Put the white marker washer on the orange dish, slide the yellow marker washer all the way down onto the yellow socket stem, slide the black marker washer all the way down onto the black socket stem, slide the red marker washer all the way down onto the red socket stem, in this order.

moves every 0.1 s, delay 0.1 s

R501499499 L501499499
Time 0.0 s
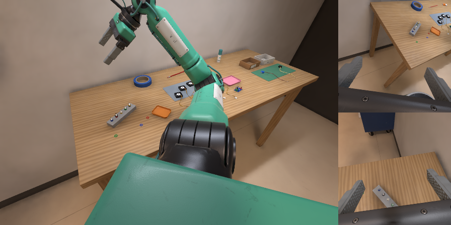C542 R441553388428568486463478590110e542584383 L378552268519557580598485488110e384587161

R501504499499503500500
R500511500498509499487
R500518500497514498500
R500523500497517497474
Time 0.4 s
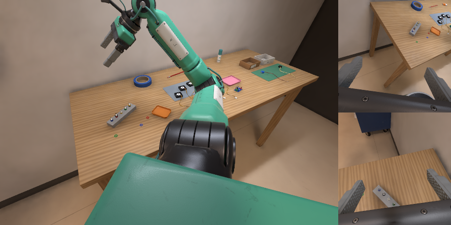C542 R441557388427568492473482594097e542588382 L378552268519557580598485488110e384587161

R501525501496519497500
R501525501496519497487
R501525501496519497500
R501526501496519497487
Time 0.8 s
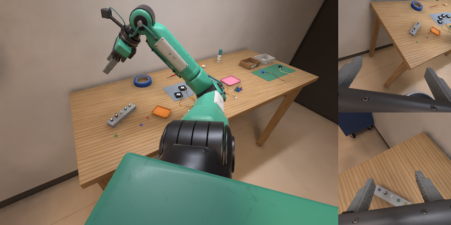C542 R441568389430571508499488599071e545594379 L378552268519557580598485488110e384587161

R501526500496519497500
R502525500496519497487
R502525500496519497500
R502525501496519497487
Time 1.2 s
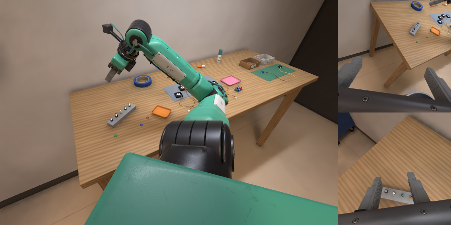C542 R441579389438575521525494597045e547597377 L378552268519557580598485488110e384587161

R502526501496519497500
R502525501496519497487
R503526500496519497500
R503525500496519497500e502492503
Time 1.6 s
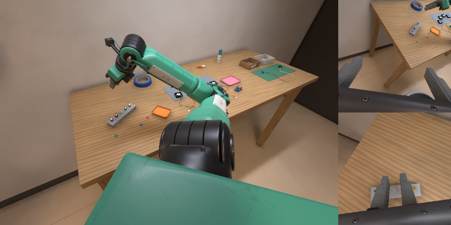C542 R442591390448579532551498586019e548597376 L378552268519557580598485488110e384587161

R503525500496518497500
R503525500496518497500
R502523499497513498500
R501520499499506499500
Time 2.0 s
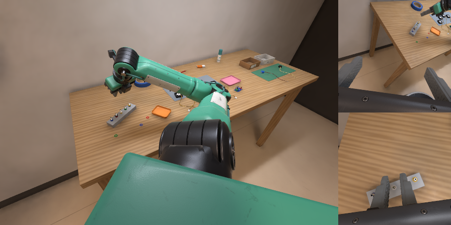C542 R443601390460583539570500572019e549594377 L378552268519557580598485488110e384587161

R501513499
hold
R501500498500500500500
hold
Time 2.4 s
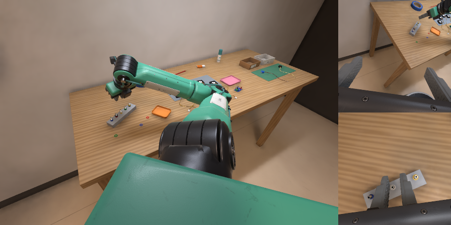C542 R443605390461583539571500571019e549596376 L378552268519557580598485488110e384587161

hold
R500501499
R500505498
R499511495
R498516493
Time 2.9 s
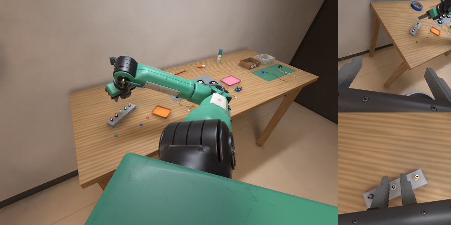C542 R443608390461583539570500571019e550596376 L378552268519557580598485488110e384587161

R498521493
R499523494
R500522495
R500518498
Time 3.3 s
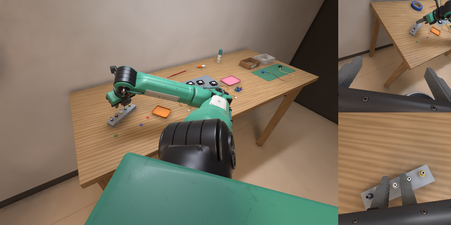C542 R442616388461583539571500571019e551599374 L378552268519557580598485488110e384587161

R500513499
R501508499
R501504499
hold
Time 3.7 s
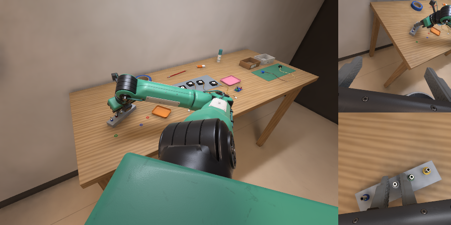C542 R442621387461583539570500571019e552601373 L378552268519557580598485488110e384587161

hold
R501498499500500500492
hold
hold
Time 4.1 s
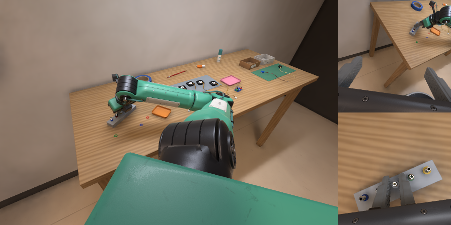C542 R442621387461583539570500571013e552601373 L378552268519557580598485488110e384587161

R500496499
R500491499500500500497e498492505
R501485499
R501482498
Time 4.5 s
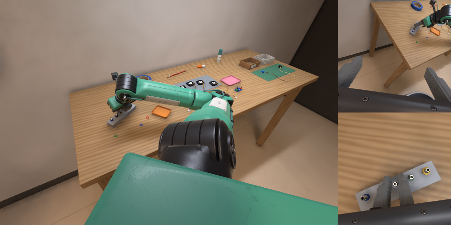C542 R442619387461583539570500571013e552599374 L378552268519557580598485488110e384587161

R504476499500502500500
R509467500500505500500
R524470502500510500500
R542482504500514499500 L501499498
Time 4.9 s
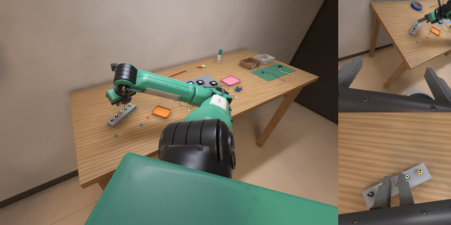C542 R446607388463583542575500566013e551598375 L378552268519557580598485488110e384587161

R555494506499516499500e525524475
R559499507499517500500e536511474
R560500507500518499500e542499475
R560500506500518499500e543494474
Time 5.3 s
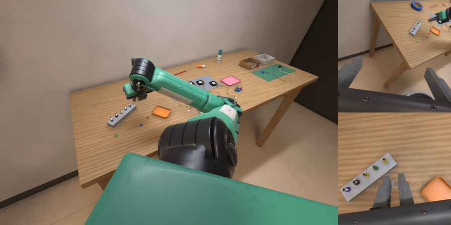C542 R472606392476584549590501543013e564604364 L378552268519557580598485488110e384587161

R556505506500517499500e539498470
R552515506500517499500e533507466
R537526505500514499500e524511469
R519536502500509499500
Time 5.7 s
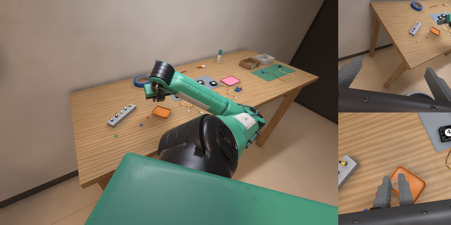C542 R489612394486584552597500525013e578607350 L378552268519557580598485488110e384587161

R506535500
R501526499
R501513499
R501505499
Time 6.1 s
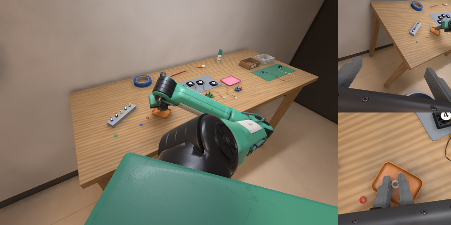C542 R490624394489584552598500522013e581609345 L378552268519557580598485488110e384587161

hold
hold
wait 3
R501497498
hold
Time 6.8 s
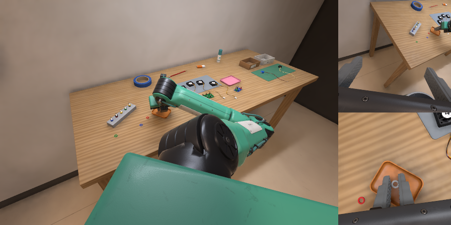C542 R490624394488584552598500522013e581609345 L378552268519557580598485488110e384587161

hold
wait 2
R501501499
R501504499
R500505499
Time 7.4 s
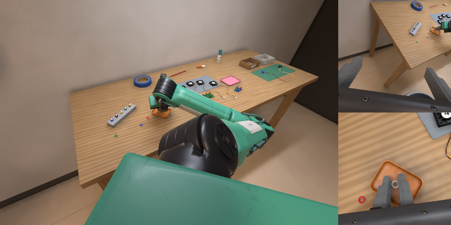C542 R491624394488584552598500522013e581609344 L378552268519557580598485488110e384587161

R500504499
R500503499
R501503499
R501502499
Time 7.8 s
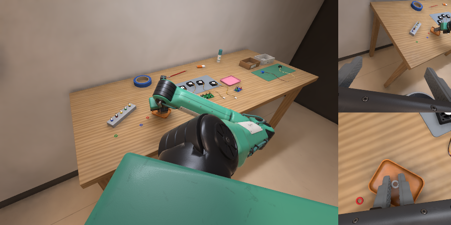C542 R490626394489584552598500522013e581610343 L378552268519557580598485488110e384587161

R501502499
R501499499
hold
hold
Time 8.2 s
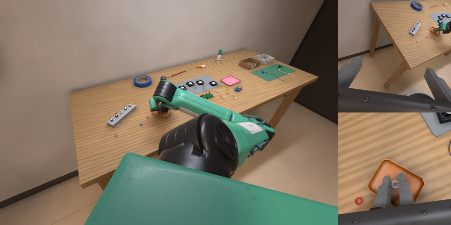C542 R490626394488584552598500522013e582610343 L378552268519557580598485488110e384587161

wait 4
R500498499
hold
hold
hold
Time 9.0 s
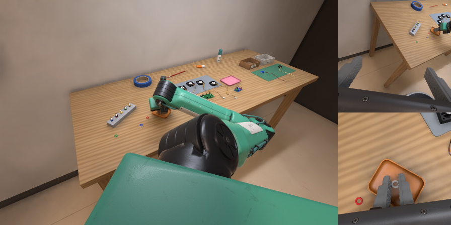C542 R490626394488584552598500522013e581610343 L378552268519557580598485488110e384587161

R501499499500500500506
hold
hold
hold
R500495499
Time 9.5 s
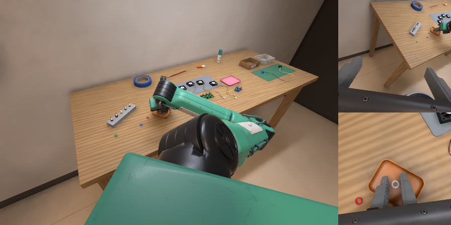C542 R490626394489584552598500522019e581610343 L378552268519557580598485488110e384587161

R500487499
R500475499500498501500
R499462499500493501500
R488460500500488500500
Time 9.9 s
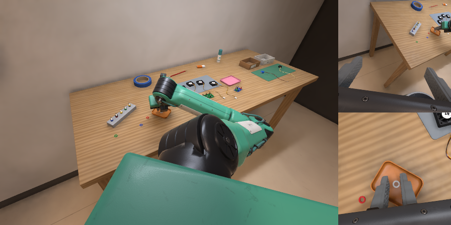C542 R490617394486584552597500526019e580609346 L378552268519557580598485488110e384587161

R471468503501484500500
R456480507501481500500e479480536
R448491508501480501500e477479535
R445496508501480501500e476477534
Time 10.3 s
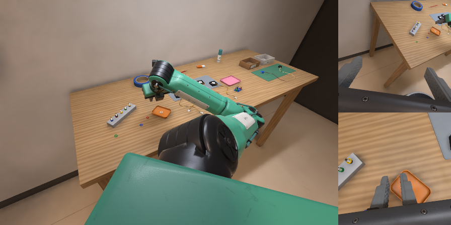C542 R477608396475584548589500546019e572601360 L378552268519557580598485488110e383587161

R445499507501480501500e474477532
R449503506501482501500e476477528
R457511506500487501500
R470516504500492501500
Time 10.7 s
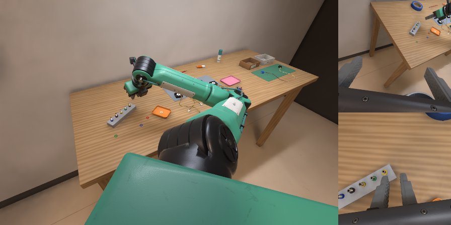C542 R455610399463584541573500568019e562592371 L378552268519557580598485488110e384587161

R486517502
R497513499
hold
hold
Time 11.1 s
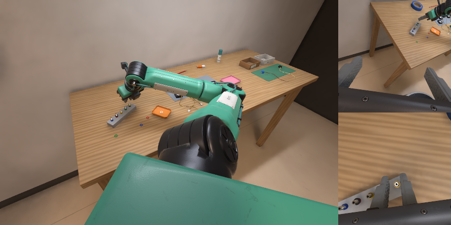C542 R449616400461583539570500571019e561591372 L378552268519557580598485488110e384587161

hold
R501503500
R502507500
R502510500
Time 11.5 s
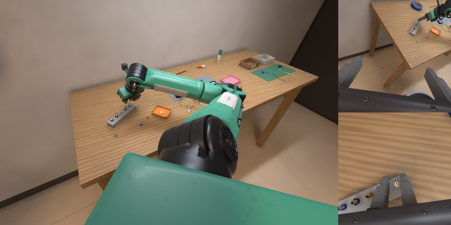C542 R449617400460583538570500571019e561592372 L378552268519557580598485488110e384587161

R501511499501500500500
R501509499
R501506499
hold
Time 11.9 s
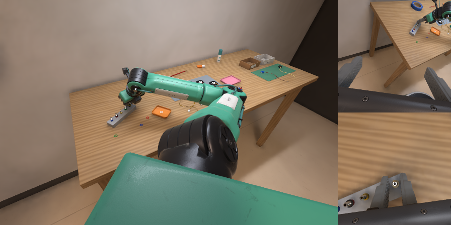C542 R450622400460583539570500571019e562593371 L378552268519557580598485488110e384587161

hold
hold
R500499499500500500492
hold
hold
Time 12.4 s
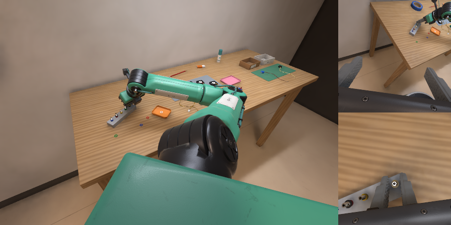C542 R449622400460583539570500571014e562593371 L378552268519557580598485488110e384587161

hold
R501496499500500500493
R501491499500500500493
R501486499500500500493
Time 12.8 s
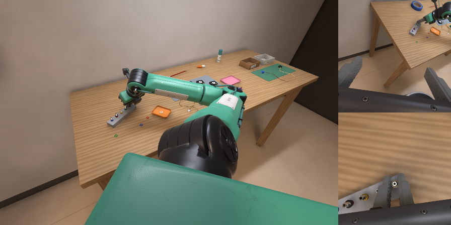C542 R450621401461583539570500571013e562593371 L378552268519557580598485488110e384587161

R501483499e498494504
R499480495e496492506
R495477489e491487510
R489480481
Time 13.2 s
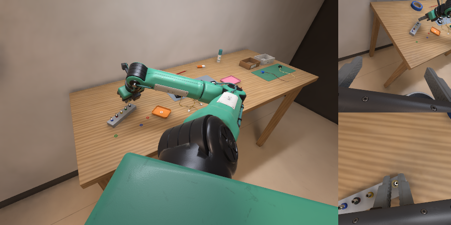C542 R449613399460583539570500571013e560590373 L378552268519557580598485488110e384587161

R485489473
R485501472
R489510478
R493513486
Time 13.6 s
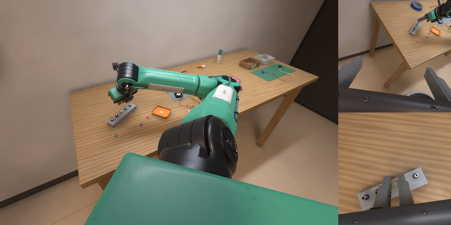C542 R443613389461583539570500571013e555584378 L378552268519557580598485488110e384587161

R498511494
R500507498
R501505499
R500503499
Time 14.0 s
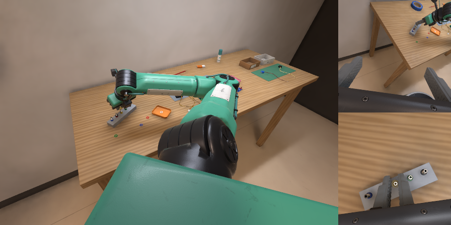C542 R442617387460583539570500571013e555584378 L378552268519557580598485488110e384587161

hold
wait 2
R501499499
R501500499
R501501499
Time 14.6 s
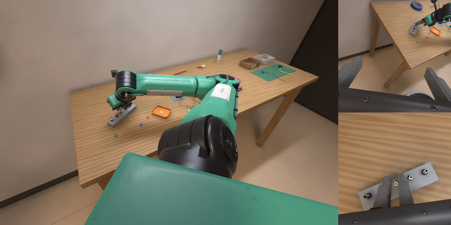C542 R442618388460583539570500571013e555584378 L378552268519557580598485488110e384587161

R501502499
R501502499
R501502499
R501502499
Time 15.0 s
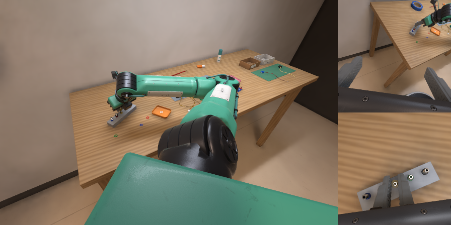C542 R442619388460583539570500571013e555584378 L378552268519557580598485488110e384587161

R501503499
R501504499
R501504499
R501504499
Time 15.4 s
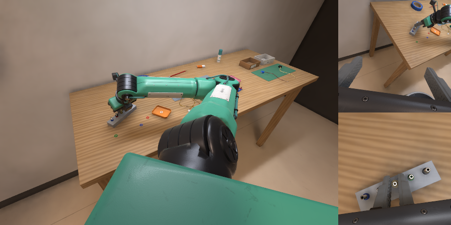C542 R442621388460583539570500571013e555585378 L378552268519557580598485488110e384587161

R500503499
R500502499
hold
hold
R501500499500500500510
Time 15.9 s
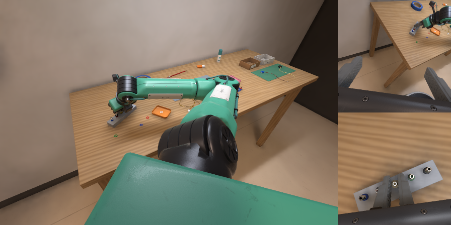C542 R442622388460583539570500571013e555585378 L378552268519557580598485488110e384587161

R501500499500500500506
hold
hold
R501495499
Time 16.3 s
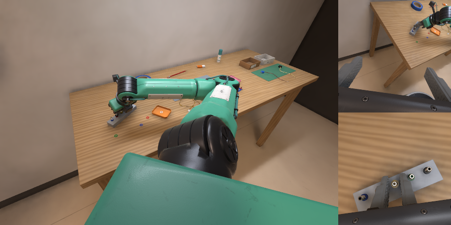C542 R442622388460583539570500571019e556585377 L378552268519557580598485488110e384587161

R501491499
R500484498
R499478496e494491505
R496479491501501500500e491484509
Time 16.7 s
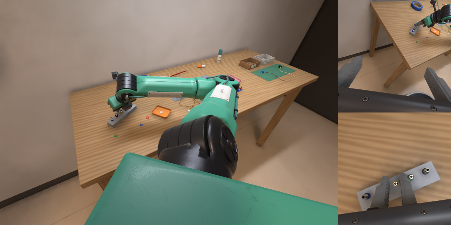C542 R442617387460583539570500571019e555584378 L378552268519557580598485488110e384587161

R492488483
R491498482
R494504488
R498505494
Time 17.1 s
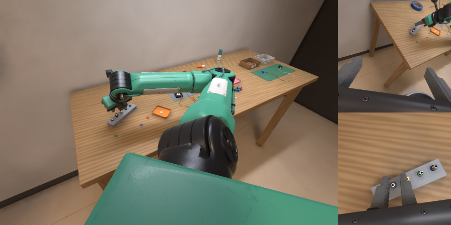C542 R439615382461583540571500571019e550578382 L378552268519557580598485488110e384587161

R500502497
hold
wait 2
R501503499
R501507499
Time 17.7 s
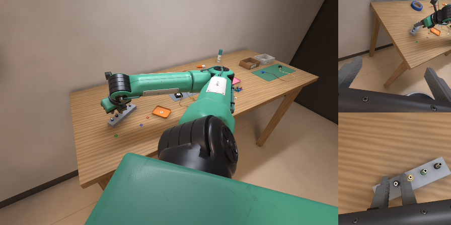C542 R438616381461583539571500571019e550577382 L378552268519557580598485488110e384587161

R501510499
R501510499
R501509499
R501507499
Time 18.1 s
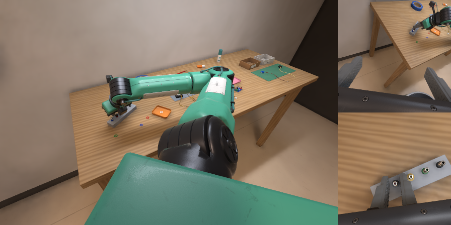C542 R439621381461583539571500571019e550578382 L378552268519557580598485488110e384587161

hold
hold
hold
R500498499500500500492
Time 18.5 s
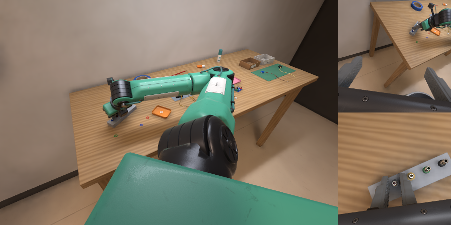C542 R439622381461583539571500571019e550578382 L378552268519557580598485488110e384587161

hold
hold
R501499499
R501497499500500500493
R501492499500500500493
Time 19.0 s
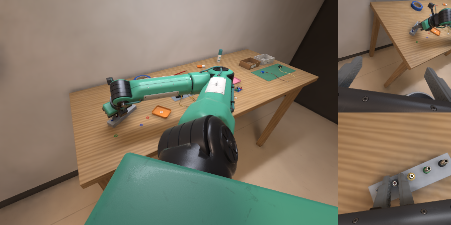C542 R438622381461583539571500571013e550578382 L378552268519557580598485488110e384587161

R501487499500500500493
R501485499
R501481499
R502474502
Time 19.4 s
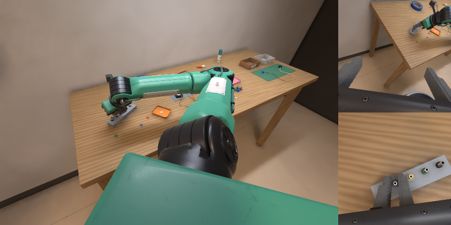C542 R439617381461583539571500571013e550578382 L378552268519557580598485488110e384587161

R506474508
R512481517e511513493
R516489524e515517490
R518495528e516520488
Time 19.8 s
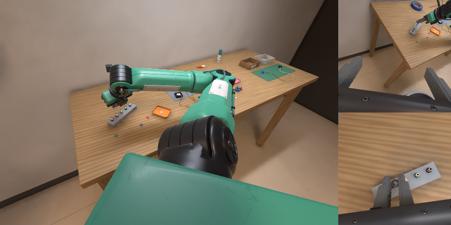C542 R442609386461583539570500571013e554583379 L378552268519557580598485488110e384587161

R518501528e515520487
R517505527e514515488
R514511521
R508516513
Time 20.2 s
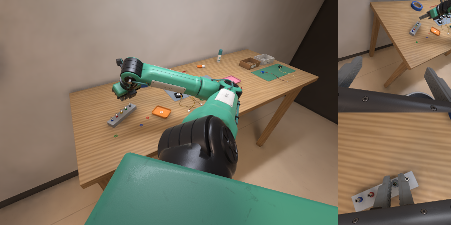C542 R449610398461583539571500571013e559591373 L378552268519557580598485488110e384587161

R503516505
R502511501
R501506499500499501500
R501504498
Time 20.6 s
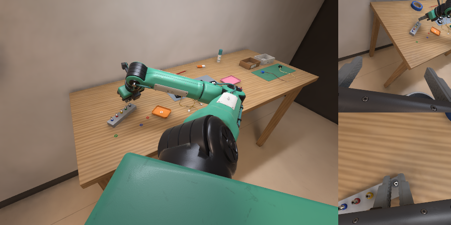C542 R450616400461583539570500571013e561593372 L378552268519557580598485488110e384587161

R501503498
R500501499
hold
hold
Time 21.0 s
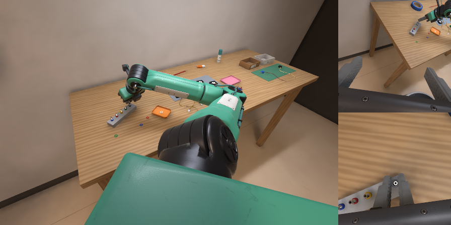C542 R450617400460583539570500571013e561593371 L378552268519557580598485488110e384587161

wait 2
R501500499
hold
R501501499
R501502499
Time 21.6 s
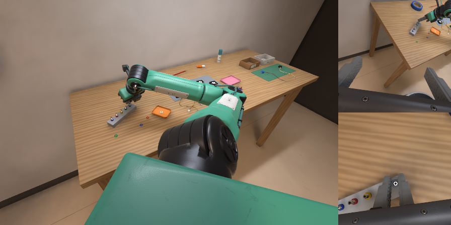C542 R450618400460583539570500571013e562593371 L378552268519557580598485488110e384587161

R501502499
R501502499
R501503499
R501504499
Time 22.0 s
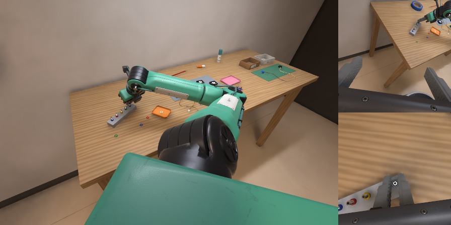C542 R450620400460583539570500571013e562594371 L378552268519557580598485488110e384587161

R501504499
R501504499
R501504499
hold
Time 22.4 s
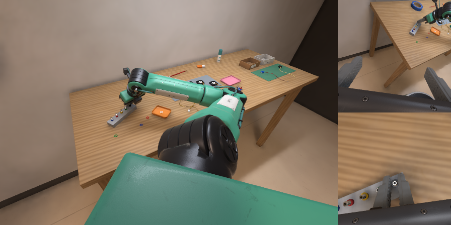C542 R450622400460583539570500571013e562594370 L378552268519557580598485488110e384587161

hold
R500499499
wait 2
R501499499500500500510
R501499499500500500506
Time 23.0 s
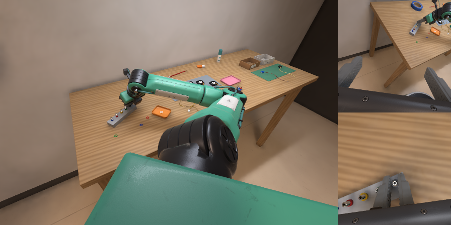C542 R450622400460583539570500571017e562594370 L378552268519557580598485488110e384587161

hold
hold
R501495499
R501488499
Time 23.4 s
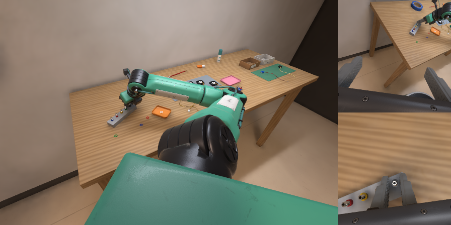C542 R450622400460583539570500571019e562594370 L378552268519557580598485488110e384587161

R502478497498500498500
R505470494495500494500e490483513
R513471489491500491500e489481513
R525481481488500488500
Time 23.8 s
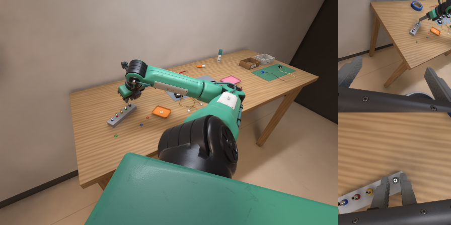C542 R452612398466588533570500571019e559590374 L378552268519557580598485488110e384587161

R534491475487500487500
R537497472487500486500
R536503473487500486500
R534510474486500486500e509498496
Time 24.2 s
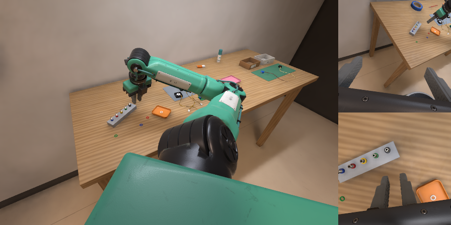C542 R466610388484597516570500571019e561591373 L378552268519557580598485488110e384587161

R527520480487501487500e512489498
R516530488490501490500e507484501
R507531495494500493500
R502523498
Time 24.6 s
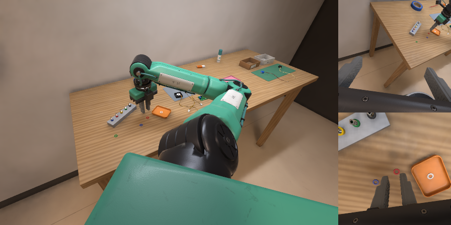C542 R474621383498600502570500571019e564587372 L378552268519557580598485488110e384587161

R501513499
hold
hold
hold
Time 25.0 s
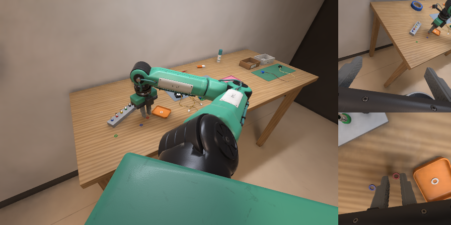C542 R474625383499600502570500571019e565587371 L378552268519557580598485488110e384587161

hold
R501497499500505500500
R501496499500509500500
R501496499500513500500
R501496499500516500500
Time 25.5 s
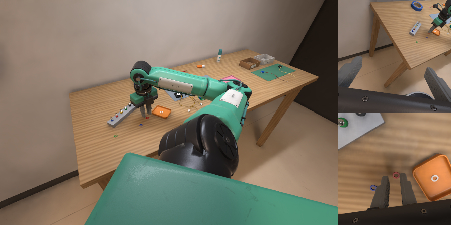C542 R474624383499600502578500563019e565588372 L378552268519557580598485488110e384587161

R501496499500518500500
R501497499500518500500
R502498499500518500500
R502499500500518500500
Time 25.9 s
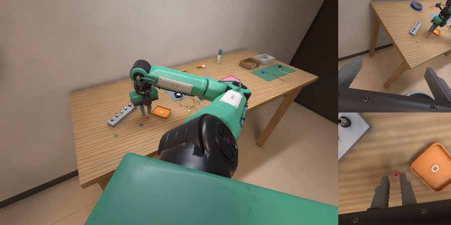C542 R474623383499600501591500541019e564589371 L378552268519557580598485488110e384587161

R502500500500518500500
R501500500500518500500e499499501
R501501499501517500500
R501501499501517500500
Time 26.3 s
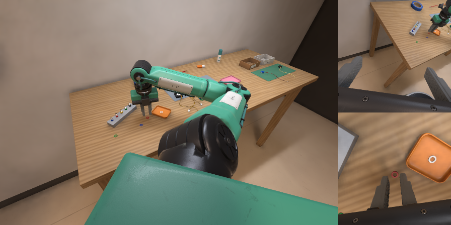C542 R475624383500600502599500513019e564590371 L378552268519557580598485488110e384587161

R501502499500514500500
R501502500500510500500
R501501499500505500500
hold
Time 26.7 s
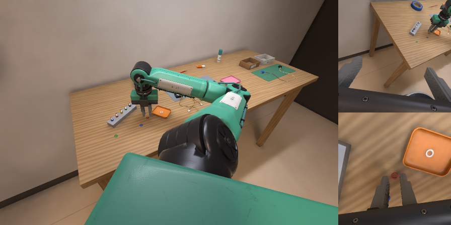C542 R475625384500600502600500500019e564591371 L378552268519557580598485488110e384587161

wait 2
R500500499
R500502499
R501504499
R501504499
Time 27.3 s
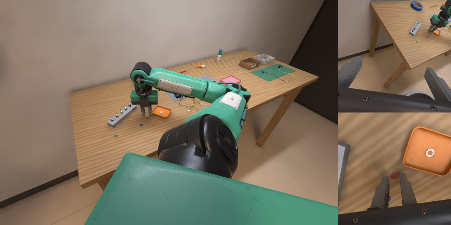C542 R475626383500600501600500501019e564591371 L378552268519557580598485488110e384587161

R501504499
R500504499
R500503499
R501502499
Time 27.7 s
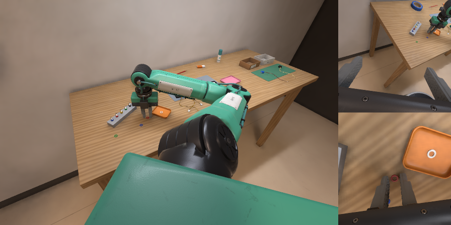C542 R475628383500600501600500501019e565591370 L378552268519557580598485488110e384587161

R501502499
R501502499
R501502499
R501502499
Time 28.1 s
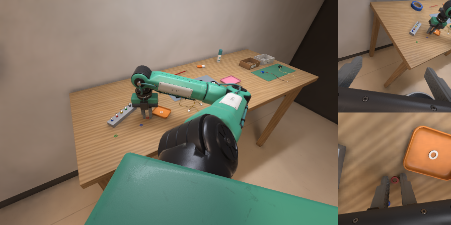C542 R475629383500600502600500501019e565591370 L378552268519557580598485488110e384587161

R501499499
hold
hold
hold
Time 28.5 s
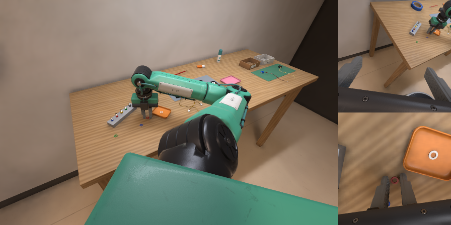C542 R475629384500600501600500501019e565591370 L378552268519557580598485488110e384587161

hold
hold
R500499499500500500492
hold
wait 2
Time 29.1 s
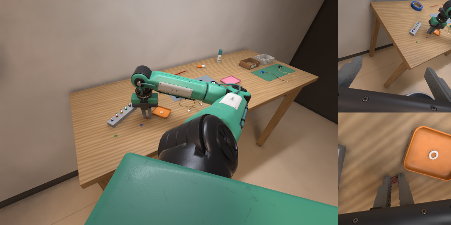C542 R475629383500600501600500501013e565591370 L378552268519557580598485488110e384587161

R501499499500500500497
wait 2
R501492499501500500490
R501484499
R500474499500497500500
R500468499500493500500
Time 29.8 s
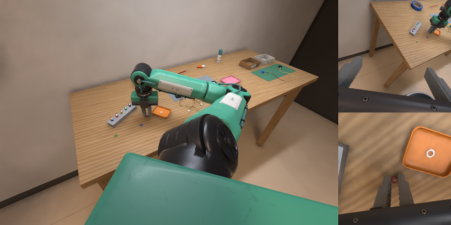C542 R475624383500600502600500502013e564591371 L378552268519557580598485488110e384587161

R498463498500487500500e491484511
R494464498500482500500e491474514
R482472497500480500500e482468519
R471483496500481500500
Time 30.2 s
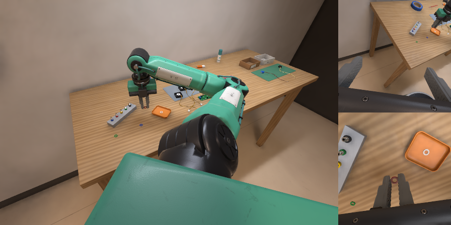C542 R471610383499600502597500525013e560582376 L378552268519557580598485488110e384587161

R464492495500481500500
R462497495500480500500
R462498496500480501500
R462499495500481501500
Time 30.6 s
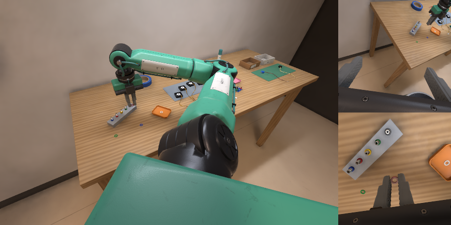C542 R456608382500600502586499551013e547569384 L378552268519557580598485488110e384587161

R462500495500481501500
R464504495500482501500
R473512497500487501500
R483519498
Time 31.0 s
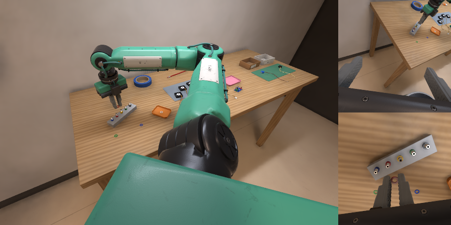C542 R442611380499600501571499570013e534556388 L378552268519557580598485488110e384587161

R493517498
R498511499
R501506499
R501504499
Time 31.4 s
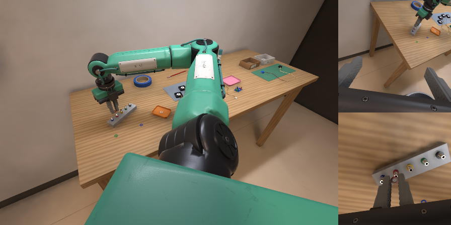C542 R440617380499600501571500571013e532555388 L378552268519557580598485488110e384587161

R501502499
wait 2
R501499499
R502501499
R502503500
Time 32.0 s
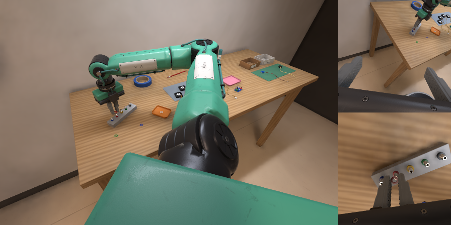C542 R440617380499600501571500571013e532555389 L378552268519557580598485488110e384587161

R502504500
R502503500
R501502500
R501501499
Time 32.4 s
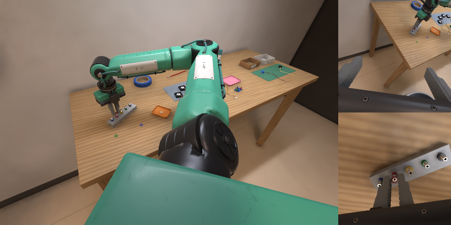C542 R440620381499600501571500571013e533555388 L378552268519557580598485488110e384587161

R501502499
R501504499
R500504499
R500504499
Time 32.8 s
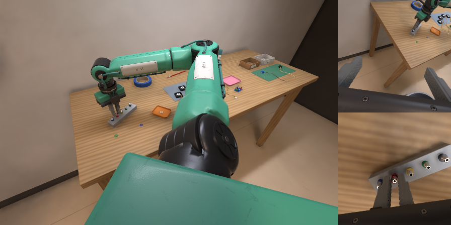C542 R440621381499600501571500571013e533555389 L378552268519557580598485488110e384587161

R500504499
R501503499
R501501499
hold
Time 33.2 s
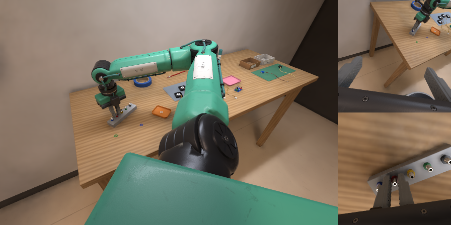C542 R440623381499600501571500571013e532555389 L378552268519557580598485488110e384587161

hold
R501500499500500500510
R501500499500500500506
hold
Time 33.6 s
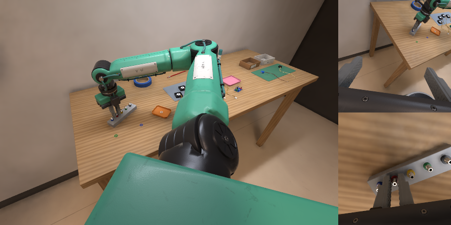C542 R440623381499600501571500571019e532555389 L378552268519557580598485488110e384587161

hold
R501496499
R501490499
R501482499501500501500
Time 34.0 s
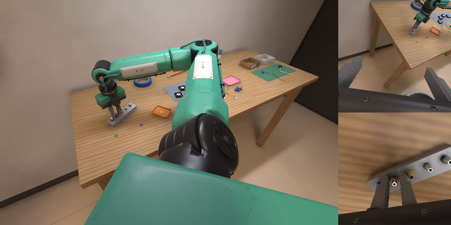C542 R440622381499600501571500571019e533555388 L378552268519557580598485488110e384587161

R501473499504500504500
R502467498507500507540
R505466495511499510540
R508469492513500512529
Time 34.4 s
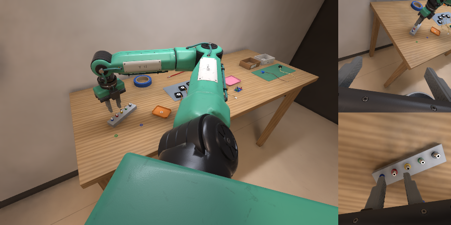C542 R441610380489599511570500571053e538560387 L378552268519557580598485488110e384587161

R510471489514500514500
R512472488514500514500
R513473487514500513500
R512475488513500512500
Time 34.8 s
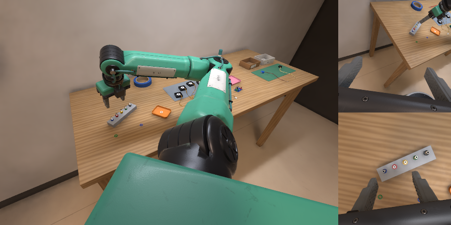C542 R445598376470591530571500571060e547572384 L378552268519557580598485488110e384587161

R509479490510500510500
R507485493507500507500
hold
R501497498501500501500
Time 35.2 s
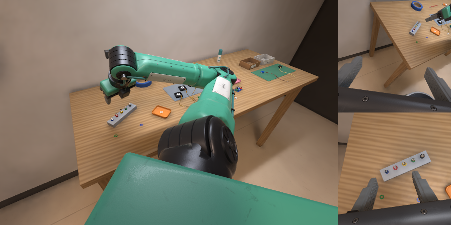C542 R448592373461583539571500571060e551578381 L378552268519557580598485488110e384587161

hold
hold
hold
hold
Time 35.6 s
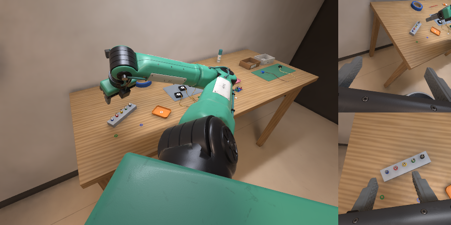C542 R448592373461583539571500571060e551577381 L378552268519557580598485488110e384587161

hold
R501499499
hold
hold
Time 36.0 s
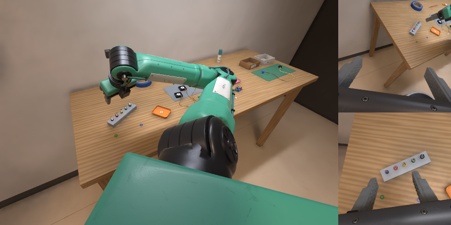C542 R448592373461583539571500571060e551577381 L378552268519557580598485488110e384587161

done
